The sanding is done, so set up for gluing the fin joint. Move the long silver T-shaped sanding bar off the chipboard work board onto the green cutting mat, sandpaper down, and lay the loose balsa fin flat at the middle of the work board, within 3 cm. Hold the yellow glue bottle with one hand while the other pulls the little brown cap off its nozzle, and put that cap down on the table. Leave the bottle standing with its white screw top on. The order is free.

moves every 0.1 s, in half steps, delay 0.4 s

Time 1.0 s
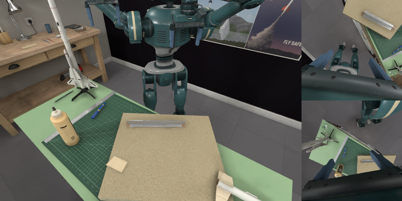C540 R450543442499600500599501514110e413511504 L538562424500600500401499486110e610518446

hold
R500504500 L500504500
R500514500e500514500 L500514500e500514500
R500526500e500528500 L500526500e500528500
R500538500e500538500 L500538500e500538500
R500548500e497544499 L500548500e501544497
R500552500e496546499 L500552500e501546497
R500546500e498544501 L500546500e502542499
R500540500e500542500 L500542500e500540500
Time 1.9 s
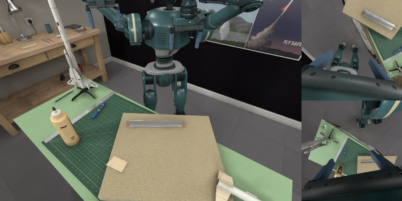C540 R450548442499600500599501514110e413517504 L538567424499600500401499486110e610523446

R500540500e500540500 L500540500e500540500
R500538500e502538499 L500536500e500538500
R500538500e502538499 L500536500e500540500
R500538500e502540499 L500538500e500540500
R500540500e500540500 L500542500e500540500
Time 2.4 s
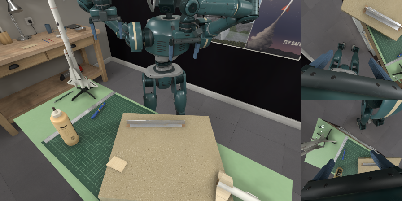C540 R450561443499600500599501514110e412529504 L538580424499600500401499486110e610535446

R500540500e500540500 L500540500e500540500
R500540500e500540500 L500540500e500540500
R500540500e500540500 L500540500e500540500
R500534500e502536499 L500534500e499538503
R500522500e506530500 L500524500e499532503
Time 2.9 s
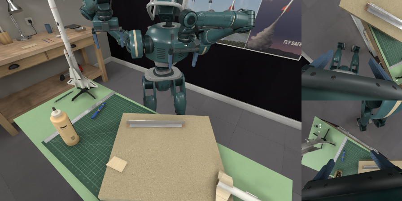C540 R450571443499600500599501514110e413539504 L538591424500600500401499486110e610546446

R500508500
R500502500
hold
hold
hold
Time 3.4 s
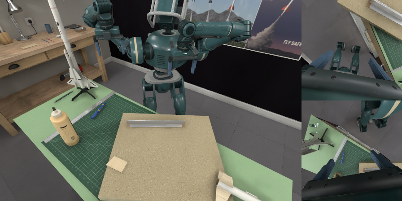C540 R450579442499600500599501514110e413548504 L538598424499600500401499486110e610554446

R501500502499502496496
R502500506499504492493
R503498509497506486500
R507496513495506480496
R508496516495508474500
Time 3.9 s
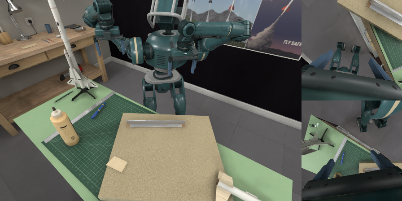C540 R450579443500600499599500513107e413548504 L538598424499600500401499486110e610554446

R509496518496512470496
R509494518496512470500e480546526
R509494518494512470496e484546527
R509494518494512470500e484548527
R507494519496512470496e486550526
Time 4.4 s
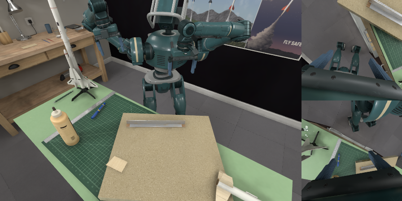C540 R452578446521598495598480506095e407557508 L538598424499600500401499486110e610554446

R507492519496512470500e491548529
R507490519494512470497e497544533
R506490517494512470500e500542536
R506492517494512470496e503544539
R507492519494512470500e510538541
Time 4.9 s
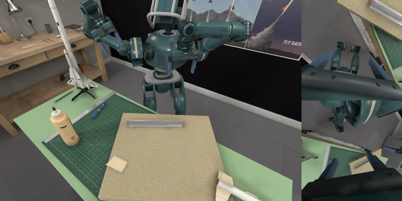C540 R454576451547587486588452496087e403570515 L538598424499600500401499486110e610554446

R507490519494512470500
R506490517495510474500
R503492514496508478500
R501496508498506484500
R502498506499504490500
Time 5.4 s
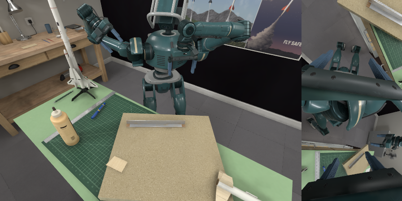C540 R456573456567570475570429490080e405582526 L538598424499600500401499486110e610554446

hold
hold
R500500500500500500500
hold
hold
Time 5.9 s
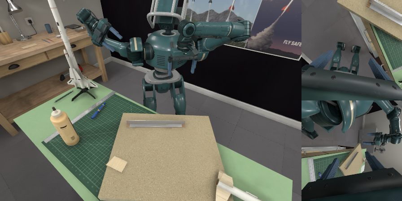C540 R456572458575559470559420489080e407587531 L538598424499600500401499486110e610554446

Re484522480
Re472538457
Re469544447
Re471540442
Re475536441
R500500500e476540432
Re475544422
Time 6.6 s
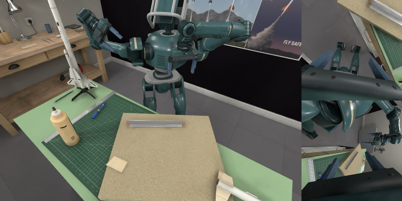C540 R456572459575559470559420489080e402594524 L538598424500600500401499486110e610554446

Re483532434
R502500499e490518448
R502500499501500502500e492516452
Re493514451
Re495514457
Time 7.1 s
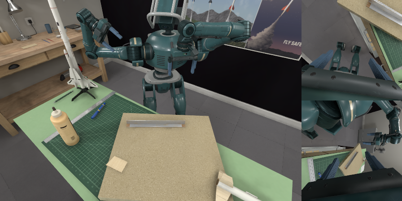C540 R456572459575559470558420489080e397603509 L538598424499600500401499486110e610554446

R500498500500502500500e497510463
Re498510465
Re499506468
Re500506470
Re501506472
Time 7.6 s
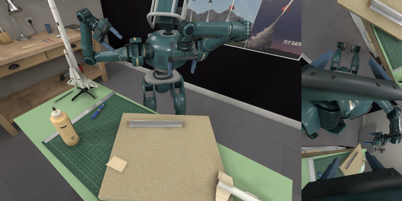C540 R456571458575559470559420488080e396607497 L538598424499600500401499486110e610554446

Re501508472
Re502504470
hold
hold
R501500502501502502500
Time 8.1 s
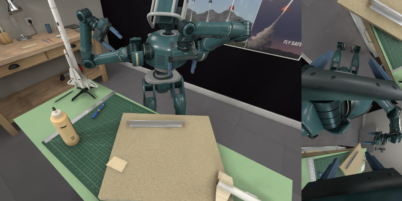C540 R456571458575559470559420489080e396609489 L538598424499600500401499486110e610554446

R507496502499504503500
R515490501499508503500
R529480503499516503500
R540472505498524505500
R550466504498530507500
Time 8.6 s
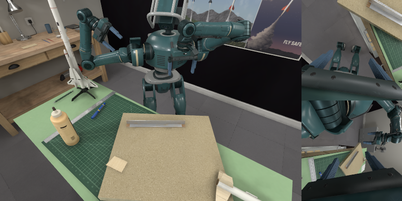C540 R457571459574560469559420488080e396609486 L538598424500600500401499486110e610554446

R555462500499532509495
R557462495499534509500e513394453
R555466489499534509490e525390451
R552472479501534508500e535394454
R548476473501534510495e543398459
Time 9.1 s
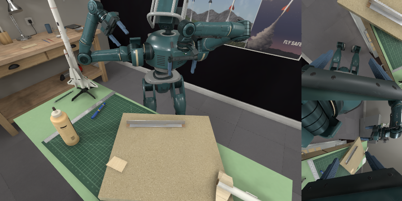C540 R468564459561564453560424475080e396592480 L538598424500600500401500486110e610554446

R543484459504534511500
R539490448506534511494
R530500434508532510500
R524512424510530511496
R518524413514528510500e535474462
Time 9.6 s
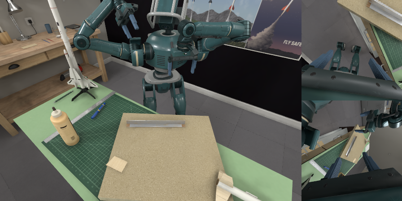C540 R481557453536569438556431455065e406564468 L538598424500600500401500486110e610554446

R514532408513524508495e529488462
R507540406515520505500e523500462
R503546406517516505496e518508462
R502550408516514503500e514506474
R500556411518514502496e512506474
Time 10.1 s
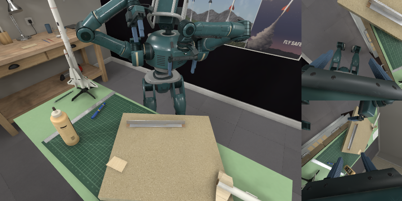C540 R488561432512579440547442433050e417553457 L538598424500600500401499486110e610554446

R500558415517514500500e514512467
R500562417519512500500e518518462
R504566420519510500500
R506570421518512498500
R510572426520514497500
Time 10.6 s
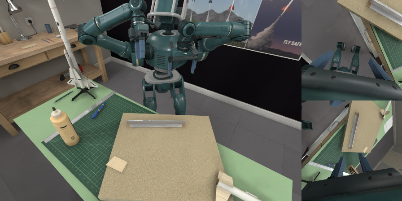C540 R489574407501588453538456418042e422555448 L538598424500600500401499486110e610554446

R514574431520514495497
R518578436520516495500
R524580441521518495500
R533584448521520495500e550522455
R538584457521520495500
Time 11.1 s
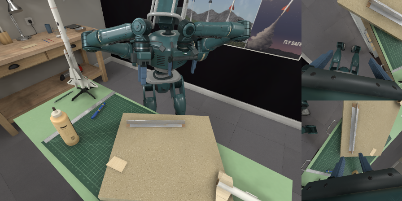C540 R491593387498596471526472408039e430561436 L538598424500600500401499486110e610554446

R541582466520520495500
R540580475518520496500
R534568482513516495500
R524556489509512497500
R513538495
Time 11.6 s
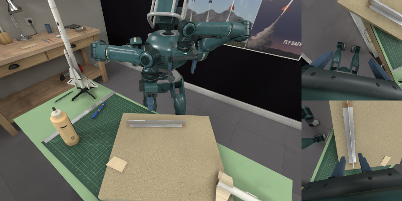C540 R500616374498600492507492401039e443569424 L538598424500600500401499486110e610554446

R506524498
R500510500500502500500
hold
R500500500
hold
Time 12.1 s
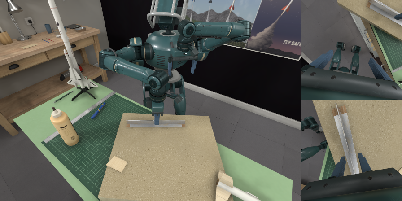C540 R506629371499600500498500400039e450575419 L538598424500600500401499486110e610554446

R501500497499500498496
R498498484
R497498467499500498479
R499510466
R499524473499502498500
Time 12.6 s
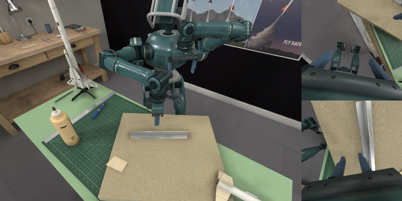C540 R506630371499600500497500400037e450576419 L538598424499600500401499486110e610554446

R499526485
R500520494
hold
hold
R500500500500500500484
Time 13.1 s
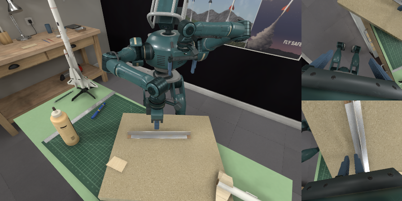C540 R505633364501600500496500400016e453579418 L538598424500600500401499486110e610554446

hold
hold
hold
hold
R501496502
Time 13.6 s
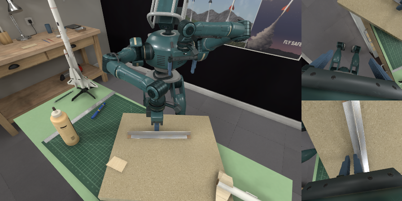C540 R505634364501600500496500400003e453579417 L538598424499600500401499486110e610554446

R501490502
R500480500
R500474500
R500470500
R500472500
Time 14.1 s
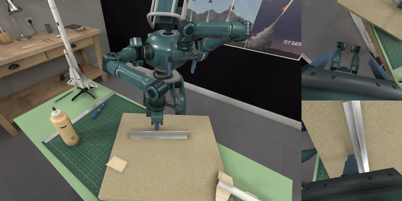C540 R505633364501600500496500400000e453579418 L538598424499600500401499486110e610554446

R500478500
R500486500
hold
R500498500
hold
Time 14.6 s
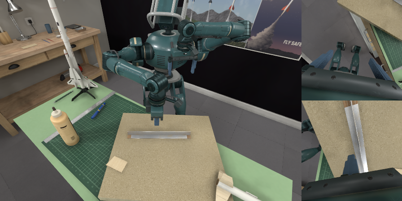C540 R505626364501600500496500400000e454576418 L538598424499600500401499486110e610554446

hold
R502500493500500500517
R505500483500498500534
R507500476
R509500471
R508502474501500502500
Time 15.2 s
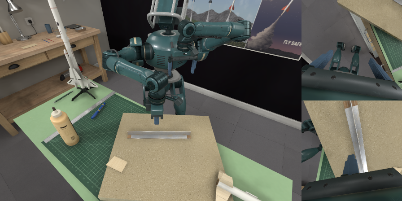C540 R505625363501600500496500400000e455575418 L538598424500600500401499486110e610554446

R506504481501498502503
R502508489
R501516496500500500486
R500528500
R500534500
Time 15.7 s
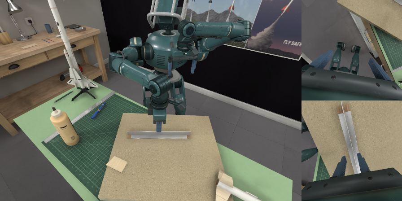C540 R507626357500600500498500400030e463577416 L538598424500600500401499486110e610554446

R500528500
R500516500
hold
R500502500
R500502500500500500484
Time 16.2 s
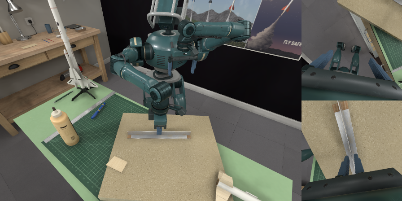C540 R507632356500600500498500400016e463580415 L538598424500600500401499486110e610554446

hold
hold
hold
R500498500
R500494500
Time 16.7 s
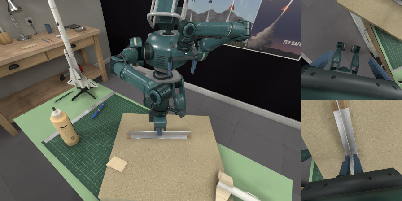C540 R507633356500600500498500400003e462580415 L538598424499600500401499486110e610554446

R500488500
R500480500
R500474500
R500470500
R500470500
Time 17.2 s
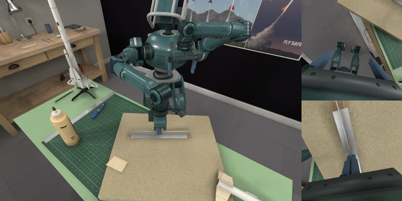C540 R507632356500600500498500400002e462580415 L538598424499600500401499486110e610554446

R500478500
R500486500
R500492500
hold
hold
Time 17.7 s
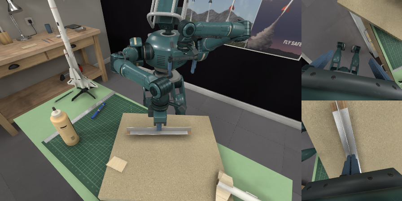C540 R507626356500600500498500400002e463577416 L538598424499600500401499486110e610554446

hold
R492500501500506500500
R484500502500510500500e485492505
R469500502500518500500
R457498505500524500500
R446500504500530500500
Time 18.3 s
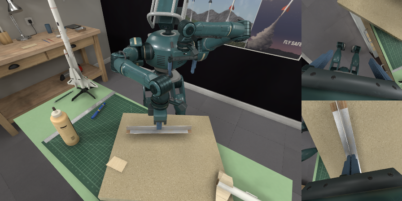C540 R507625356500600500497500400002e463577416 L538598424499600500401499486110e610554446

R440498504500536500500
R438498505500538500500
R437500503500538500500
R439500500500538500500
R441500500500538500500
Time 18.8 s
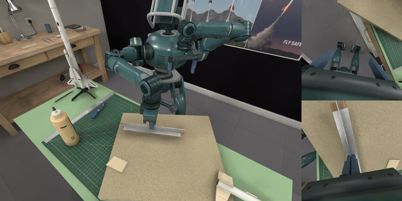C540 R496625357500600500476500403002e453575418 L538598424499600500401499486110e610554446

R441500502498536501500
R441498500498536501500
R442498497500538500500
R442500497501538502500
R444500497501538502500
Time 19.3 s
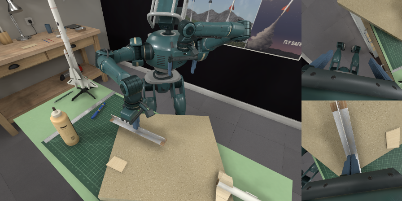C540 R480625357501600500443501418002e442575422 L538598424499600500401499486110e610554446

R444498497500538500500
R445500494500536500500
R445500494498536501500
R447500493498538501500e488496508
R449498493500538500500
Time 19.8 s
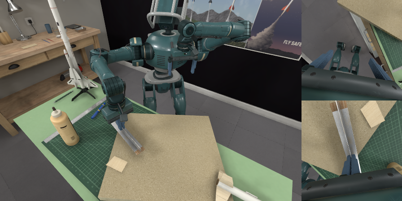C540 R464625357500600500418500443002e435576425 L538598424499600500401499486110e610554446

R451500492500536500500
R452508491500534500500
R461522491500528500500
R470536494500522500500
R482550496499514503500
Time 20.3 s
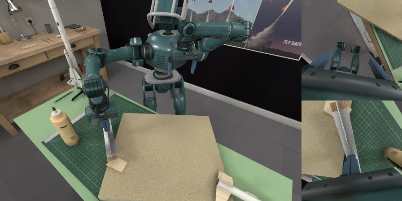C540 R449625355501600500403501475002e433576427 L538598424499600500401499486110e610554446

R490558497
R497552499500502500500
R500540500
R500524500
R500512500
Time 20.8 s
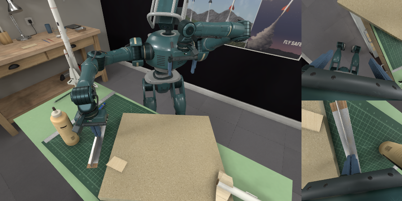C540 R441634353500600500400500496002e431581427 L538598424499600500401499486110e610554446

hold
hold
R500504500
R500506500
hold
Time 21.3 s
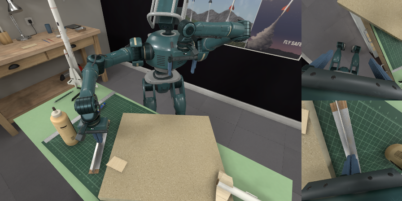C540 R441642353500600500400500497002e431584426 L538598424499600500401499486110e610554446

hold
R500504500
R500502500500500500516
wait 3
R499498498
R499490498
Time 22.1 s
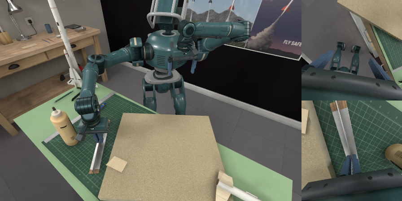C540 R441642353501600500400501497015e431584426 L538598424499600500401499486110e610554446

R502480499
R506468498497498499500
R510462492495494498511
R516462484492490496500
R525464474489486493519
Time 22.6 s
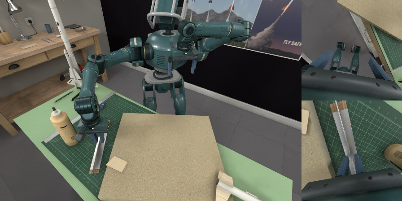C540 R441640352500600500400500497018e431583426 L538598424499600500401499486110e610554446

R534472465484480491500
R540482458481476488516
R541488454478474486500
R538490453476474487516
R537492453475474490500
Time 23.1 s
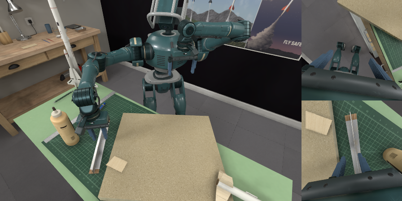C540 R446630347506599491401505485041e433580425 L538598424499600500401499486110e610554446

R535494454475474490507
R534494452475474490500
R530498453476476492500
R531502455476476492500
R529504456476474493500
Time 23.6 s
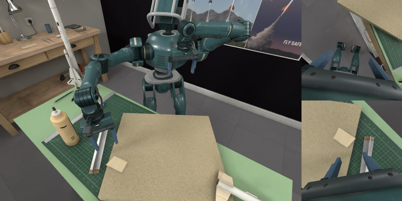C540 R457627334521594473409509460069e437583423 L538598424499600500401499486110e610554446

R527506461477476495500
R522506467482482496500
R515504476486488496500
R512504485490490497500
hold
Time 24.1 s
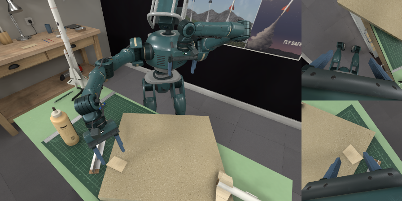C540 R465627323535585460421504439069e444588419 L538598424499600500401499486110e610554446

hold
hold
R499506503501500502495
R498512505
R496518508
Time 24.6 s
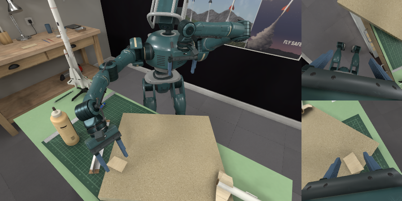C540 R467628319540581457426500433069e448590417 L538598424499600500401499486110e610554446

R494522508
R496526508
R498526507
R499522503
R498516501
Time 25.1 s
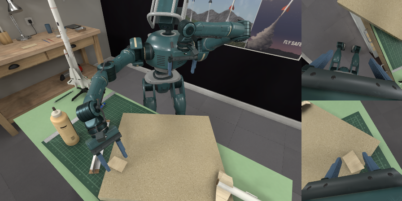C540 R467632320539581457426500433064e444591419 L538598424499600500401499486110e610554446

R500512500
R500514500501502502500
hold
R500514500501500502500
hold
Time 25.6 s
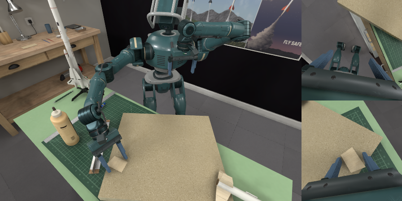C540 R466635321540581456426500433064e441593420 L538598424499600500401499486110e610554446

hold
R500508500501498504492
R500504500501498504477
R499502498
hold
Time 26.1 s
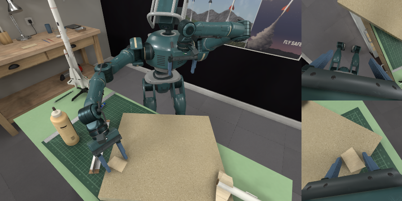C540 R466635321539581456425500434064e440593420 L538598424499600500401499486110e610554446

R499502498500500500500
hold
R499498498
R499492498
R500484500
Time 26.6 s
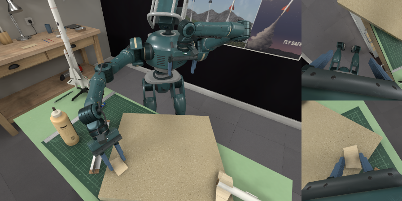C540 R466635321539581457426500433044e441593420 L538598424499600500401499486110e610554446

R501480502
R500484500
R500488500
R502492499
hold
hold
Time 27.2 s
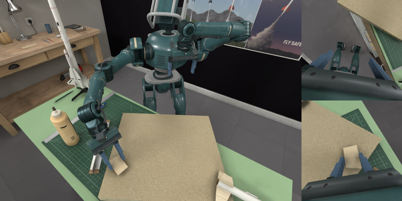C540 R466632321539581456426500433044e441591420 L538598424499600500401499486110e610554446

hold
R510500505500502500500
R524500508500506500500e482486510
R543500514500510500500e477482514
R563500522500514500500
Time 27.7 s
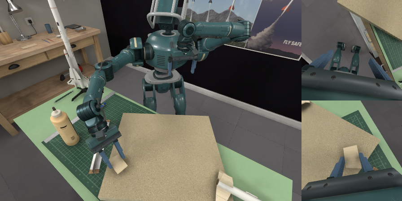C540 R466631321539581457426500433044e442591420 L538598424499600500401499486110e610554446

R580500529498518501500
R590498532498520501500
R595498534500520500500
R597500534500520500500
R594500533500522500500
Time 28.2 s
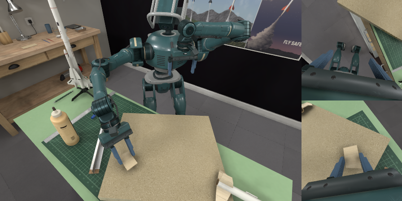C540 R480631326534581452419499441044e436586423 L538598424499600500401499486110e610554446

R587502531500520500500
R573508525500516500500
R553516519500512500500
R534518511500508500500
R517518507
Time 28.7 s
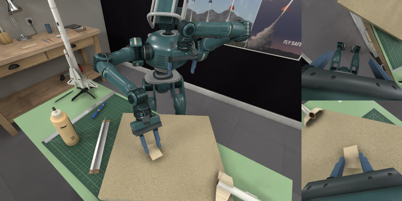C540 R506631336525581447410499457044e444579421 L538598424500600500401499486110e610554446

R505516502
R503510501
R500504500
hold
hold
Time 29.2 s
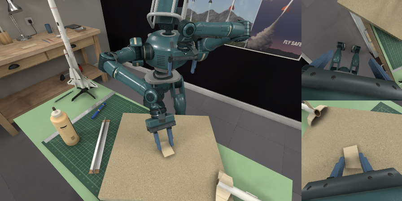C540 R514636339521581446407499463044e449579419 L538598424500600500401499486110e610554446

R500502500
R500500500500502500512
hold
hold
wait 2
R500492500
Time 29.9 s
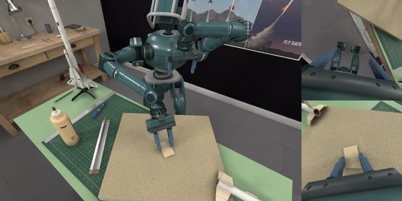C540 R514636339521581446407500464054e449579419 L538598424499600500401499486110e610554446

R498484501
R492474501498504501500
R484470502496508501500
R469470502492514503500
R456474503491522503507e482472515
R444480505489528506500
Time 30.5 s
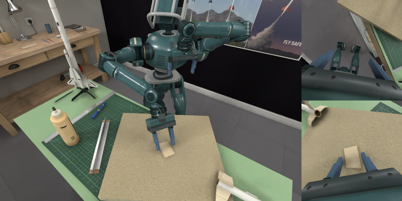C540 R514633339521581445407500464056e448577419 L538598424499600500401499486110e610554446

R437486507487532507512
R433492509486532507500
R433492509486532507506
R433490509486534507500
R431490509486534507506
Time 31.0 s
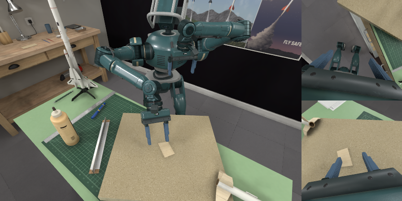C540 R503627341507577437402494482067e443571423 L538598424499600500401499486110e610554446

R431490509486534507500e491490510
R433490509486534507506e494490508
R434490511486532507500e494494506
R433492513486532507506e491500505
R433492513486534509500e485516501
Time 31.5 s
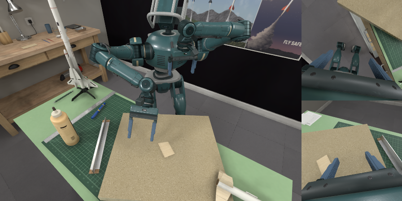C540 R484625343481568429402488514082e438569427 L538598424499600500401499486110e610554446

R433492513486534509506e487522498
R433492513486534507500
R433490515486532507504
R433490515486532509500
R432490518486534509500
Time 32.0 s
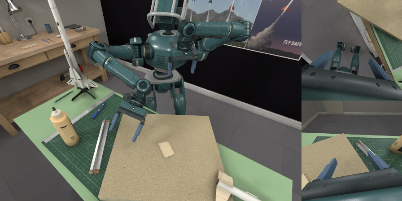C540 R466622346455556431412485546098e435571428 L538598424499600500401499486110e610554446

R432490518486534507500
R433492520486532507500
R433492520486532509500e496502501
R433492520486534509500e498502501
R433490521486534507500e496506501
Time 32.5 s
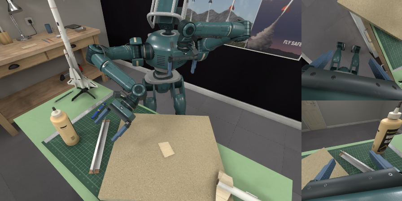C540 R447620350431544442432488572104e433573428 L538598424499600500401499486110e610554446

R434492523487532507500
R440492521487528507500
R449492518489524506500
R464494513493518505500
R477498508495512504500
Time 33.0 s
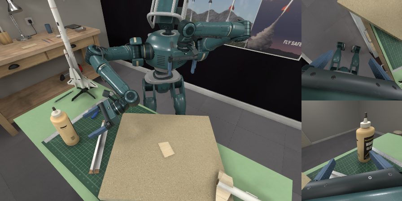C540 R429618355413532462458494591104e431574429 L538598424499600500401499486110e610554446

hold
R498500501500502500500
hold
R500500500
hold
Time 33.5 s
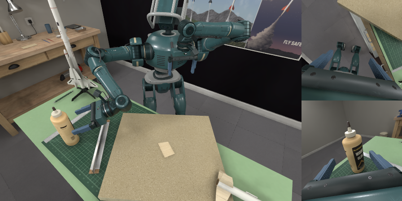C540 R418616358406525476475500597104e430576429 L538598424499600500401499486110e610554446

R494504500
R485508501
R472514499
R459518498500500500492
R449520495
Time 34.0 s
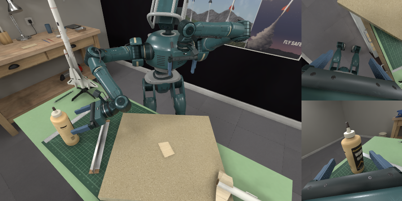C540 R417617358406526476475500597104e430576429 L538598424499600500401499486110e610554446

R444520492500498500500
R450516490
R461512491
R474508492
R486504496
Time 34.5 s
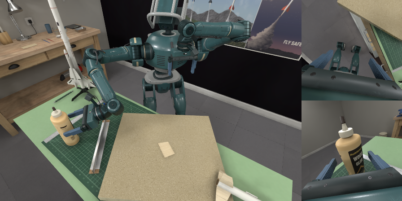C540 R406621357406526476475500597096e425579431 L538598424499600500401499486110e610554446

hold
R498500501
hold
hold
R500500500500500500460
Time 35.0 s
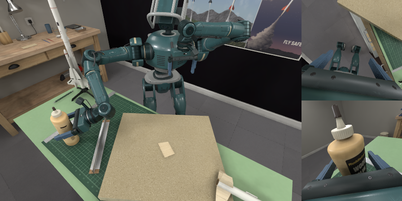C540 R400623356407526476475500597096e424581432 L538598424499600500401499486110e610554446

R500500500500500500460
R500500500500500500460
R500500500500500500463
hold
hold
hold
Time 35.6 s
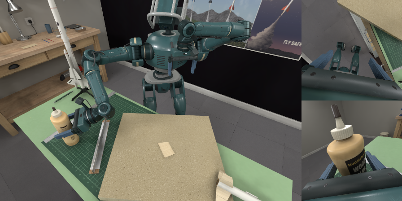C540 R400623356407526476475500597073e424581432 L538598424499600500401499486110e610554446

L496496495498500501500
R502498499 L490492489496502499484
R500490500 L482486479493504498500
R500480500e503486501 L475482471490504497473
R504466501 L472476463487506498500
R513456502500498500500 L470472458485508499478
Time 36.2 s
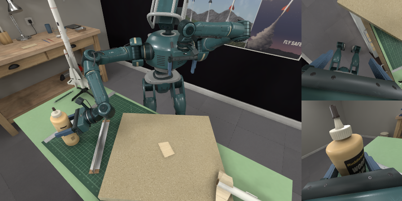C540 R400623356407526476475500597067e424581432 L538597423499600499401499486110e609554446

R530454502500494500500 L469468454485508499500
R547460502500488500500 L467468454484506497481
R571474503498482501500 L469466454485506499500
R591486506500476500500 L472466451485508499480
R602494506500474500500e513482495 L474468450485508499500
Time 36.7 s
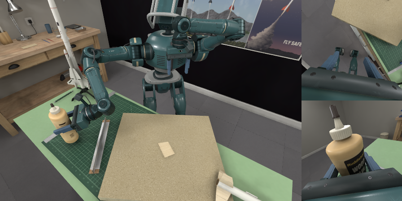C540 R402616356407526474473500596067e424576434 L530591413501599488400500492067e598551445

R606496507500474500500e518482491 L473468452483508500491
R607498509500474500500e523484488 L473466452484510502500
R608498511500474500500e525484487 L474466450484510502500
R608498513500472500500e528488484 L474468450484508502500
R609498515500472500500e532488482 L474470450484510502500
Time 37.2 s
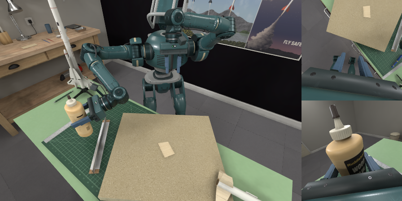C540 R424611357414526456455500589067e426571434 L522582400501597475400501499035e587549445

R608500517500472500500e538488480 L477472453485510501500
R608500517500474500500e541488479 L482476460486508503500
R607498520500474500500e543490478 L486484471490506501500
R607496522500472500500e544492480 L490490482492504503500
R608498523500472500500e550490480 L495494491
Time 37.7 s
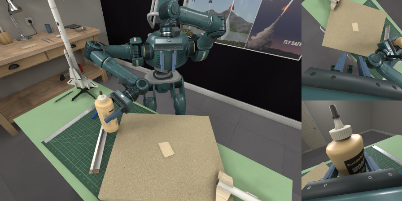C540 R453610361428526436433500575067e434568430 L515574387497592461400501508035e575549446

R607500526500474500500e557486482 L499498498498500501500
R609498527500472500500e568470489
R603498527500474500500e568472493
R592498527500476500500e557484493
R578498523500480500500e552482498 L500500500
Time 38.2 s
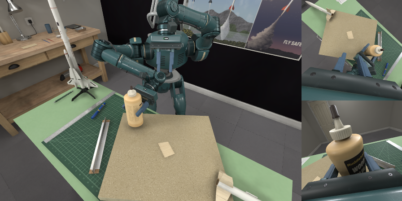C540 R483610368447526420417500555067e447565424 L513570381495589455401500512035e572549446

R557498516500486500500e546474505
R537498510500490500500e532482506
R518498504
R505500502500498500500
hold
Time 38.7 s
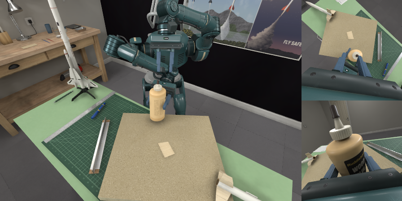C540 R507610375465526410407500536067e463558424 L513570381495589455401500511035e572549446

hold
L499506498500500500495
L499512496500500500493
L500522494
L500528494
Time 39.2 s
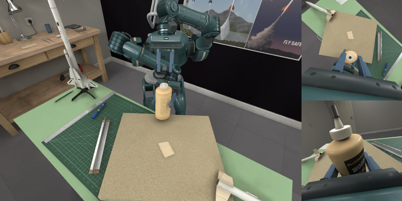C540 R511610376468526409406500533067e465557424 L513570381495589455401500511035e573549446

L498532494
L498530494
L501526496
L499520498
L500512500
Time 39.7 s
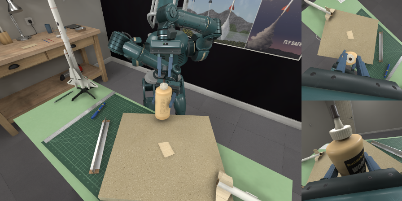C540 R511610376468526409406500533067e465557424 L512577379495589455401500511028e574551444

L501506502
hold
hold
hold
L500500500500500500473
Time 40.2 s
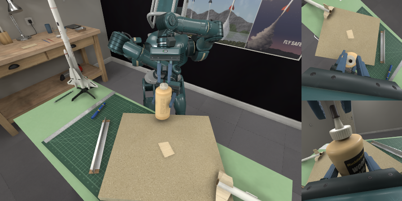C540 R510610376468526409406500533067e465557424 L512581379495589455401500511028e576553443

hold
hold
hold
hold
hold
hold
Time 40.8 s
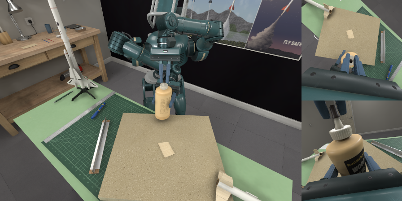C540 R511610376468526409406500533067e465557424 L512581379495589455401500511010e576553443

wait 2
L498498501
L498492501
L500484500
R500500500501500502500 L500478500
L501478502
L500478500
L500482500
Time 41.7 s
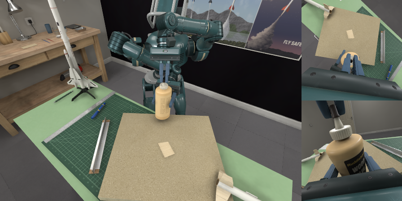C540 R510610376468526409406500533067e464557424 L512580379495589455401500511009e575553443

L500490500
hold
hold
hold
R489498498500502500500 L511500494
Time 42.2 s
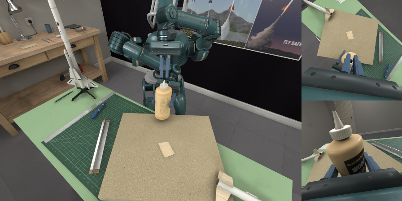C540 R510610376468526409406500533067e465557424 L512575379495589455401500511009e573551444

R472500493500506500500 L524502485
R452500485500512500500 L544508474502498499500
R433500479500518500500 L562514465
R415500475500522500500 L574522457500496500500
R402498475500524500500e450502514 L583532452500496500500
R398498475500526500500e450502515 L583546452500496500500
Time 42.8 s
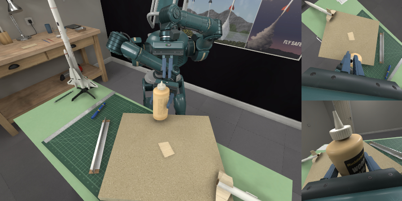C540 R505610374463526411407500538067e461558424 L517575376495589455401500511009e576552443

R398500475498526501500e452506515 L580556455500496500500
R396500477500526500500e452510515 L576564456500496500500
R397500479500526500500e454512514 L570568458500496500500
R398500481500526500500e459510515 L566572460500496500500
R398500483500526500500e461510516 L563576461500496500500
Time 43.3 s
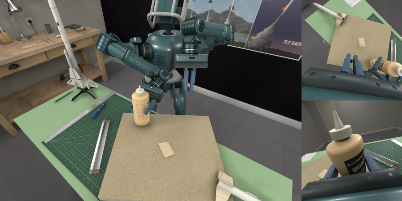C540 R479610367444526421418500558067e447559427 L539586363497589455400500507009e592558439

R397498483500526500500e463512515 L562578459500496500500
R397498485500526500500e467514514 L562578459499496498500
R398498487498526501500e470514513 L562578459
R399500489498526501500e466524512 L561576457500498500500
R399500491500526500500e465532510 L561576455500496500500
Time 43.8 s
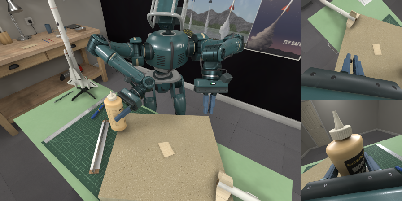C540 R451611361427526437435500576067e436562431 L557606352498589455400500504009e603569436

R397502492499526498500e469532509 L557576457
R398500494499526498500e472534506 L547576464
R402502494500526500500e478532504 L538574474498498501500
R414512496500522500500e489526498 L524566483
R429524497500518500500e496522495 L512558492
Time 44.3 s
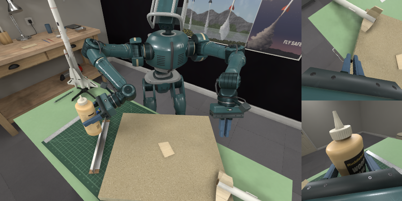C540 R423611357414526457455500590067e427569434 L573627340500590456400500501009e606581433

R453534498500512500500 L504542499
R472542499500506500500 L503528501
R489540500500502500500e497534491 L500514500
R497534499 L500516500
R501522497
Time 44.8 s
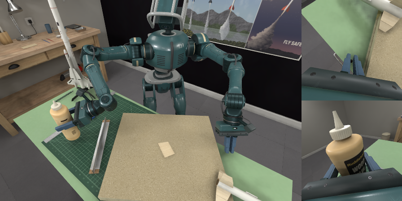C540 R401616356407526475474500596067e424576434 L579644336500589455400500500009e606591432

R501510497
hold
hold
R501502497 L500510500
R501502497500500500537 L500502500502500499519
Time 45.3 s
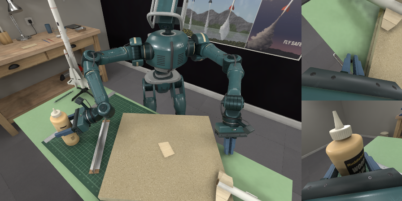C540 R399623356407526476475500597067e423582432 L579644336500589454400500500009e606591432

hold
hold
R500498500 L498500501
hold
R500500500
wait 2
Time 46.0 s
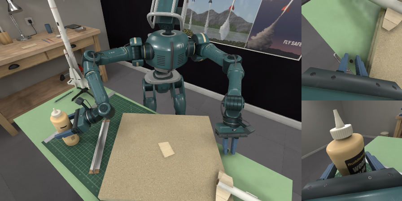C540 R400624356407526476475500597089e423582432 L580644336500589455400500500028e606591432

L500498500
R510498503 L500494500
R521494505 L500486500
R537488508 L501474504
R551486512 L501462510500500500510
R560476515 L502452525
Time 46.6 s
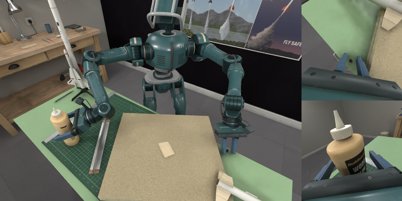C540 R400623356407526476475500597104e423581432 L579644336500589455400500500028e606591432

R560464515 L502446535500500500516
R548446515 L503446552e549452525
R533434510 L502448561
R517428507e508464506 L503456563
R507432502 L503468556
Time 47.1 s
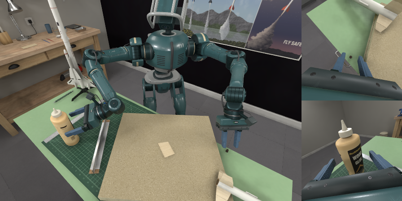C540 R414617359407526475474500597104e426578431 L579633341500589454400500500047e611584434

R500448500 L502480542
R498466501500502500500 L501486527
R500484500
R500496500500500500500
R500500500 L500500500
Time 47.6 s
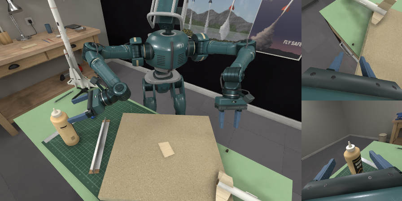C540 R418600361407526475474500597104e427570433 L580622356500589454400500500050e624574442

hold
hold
hold
hold
hold
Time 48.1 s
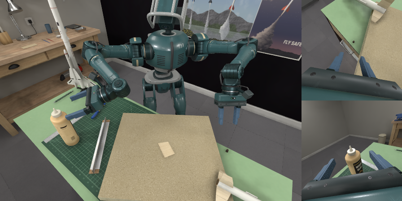C540 R418598361407526476475500597104e427570433 L580621358500589455400500500050e625574443

hold
hold
hold
hold
hold
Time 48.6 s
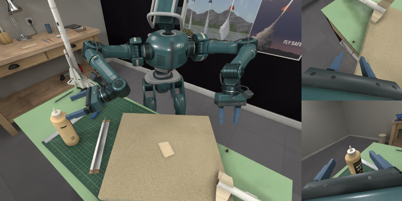C540 R418598361407526476475500597104e427570433 L580621358500589455400500500050e625574443

hold
hold
hold
hold
hold
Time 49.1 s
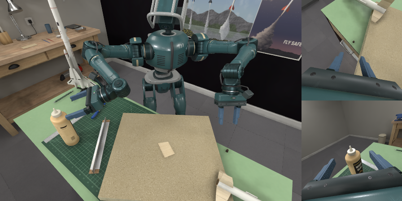C540 R418598361407526476475500597104e427570433 L580621358500589455400500500050e625574443

done
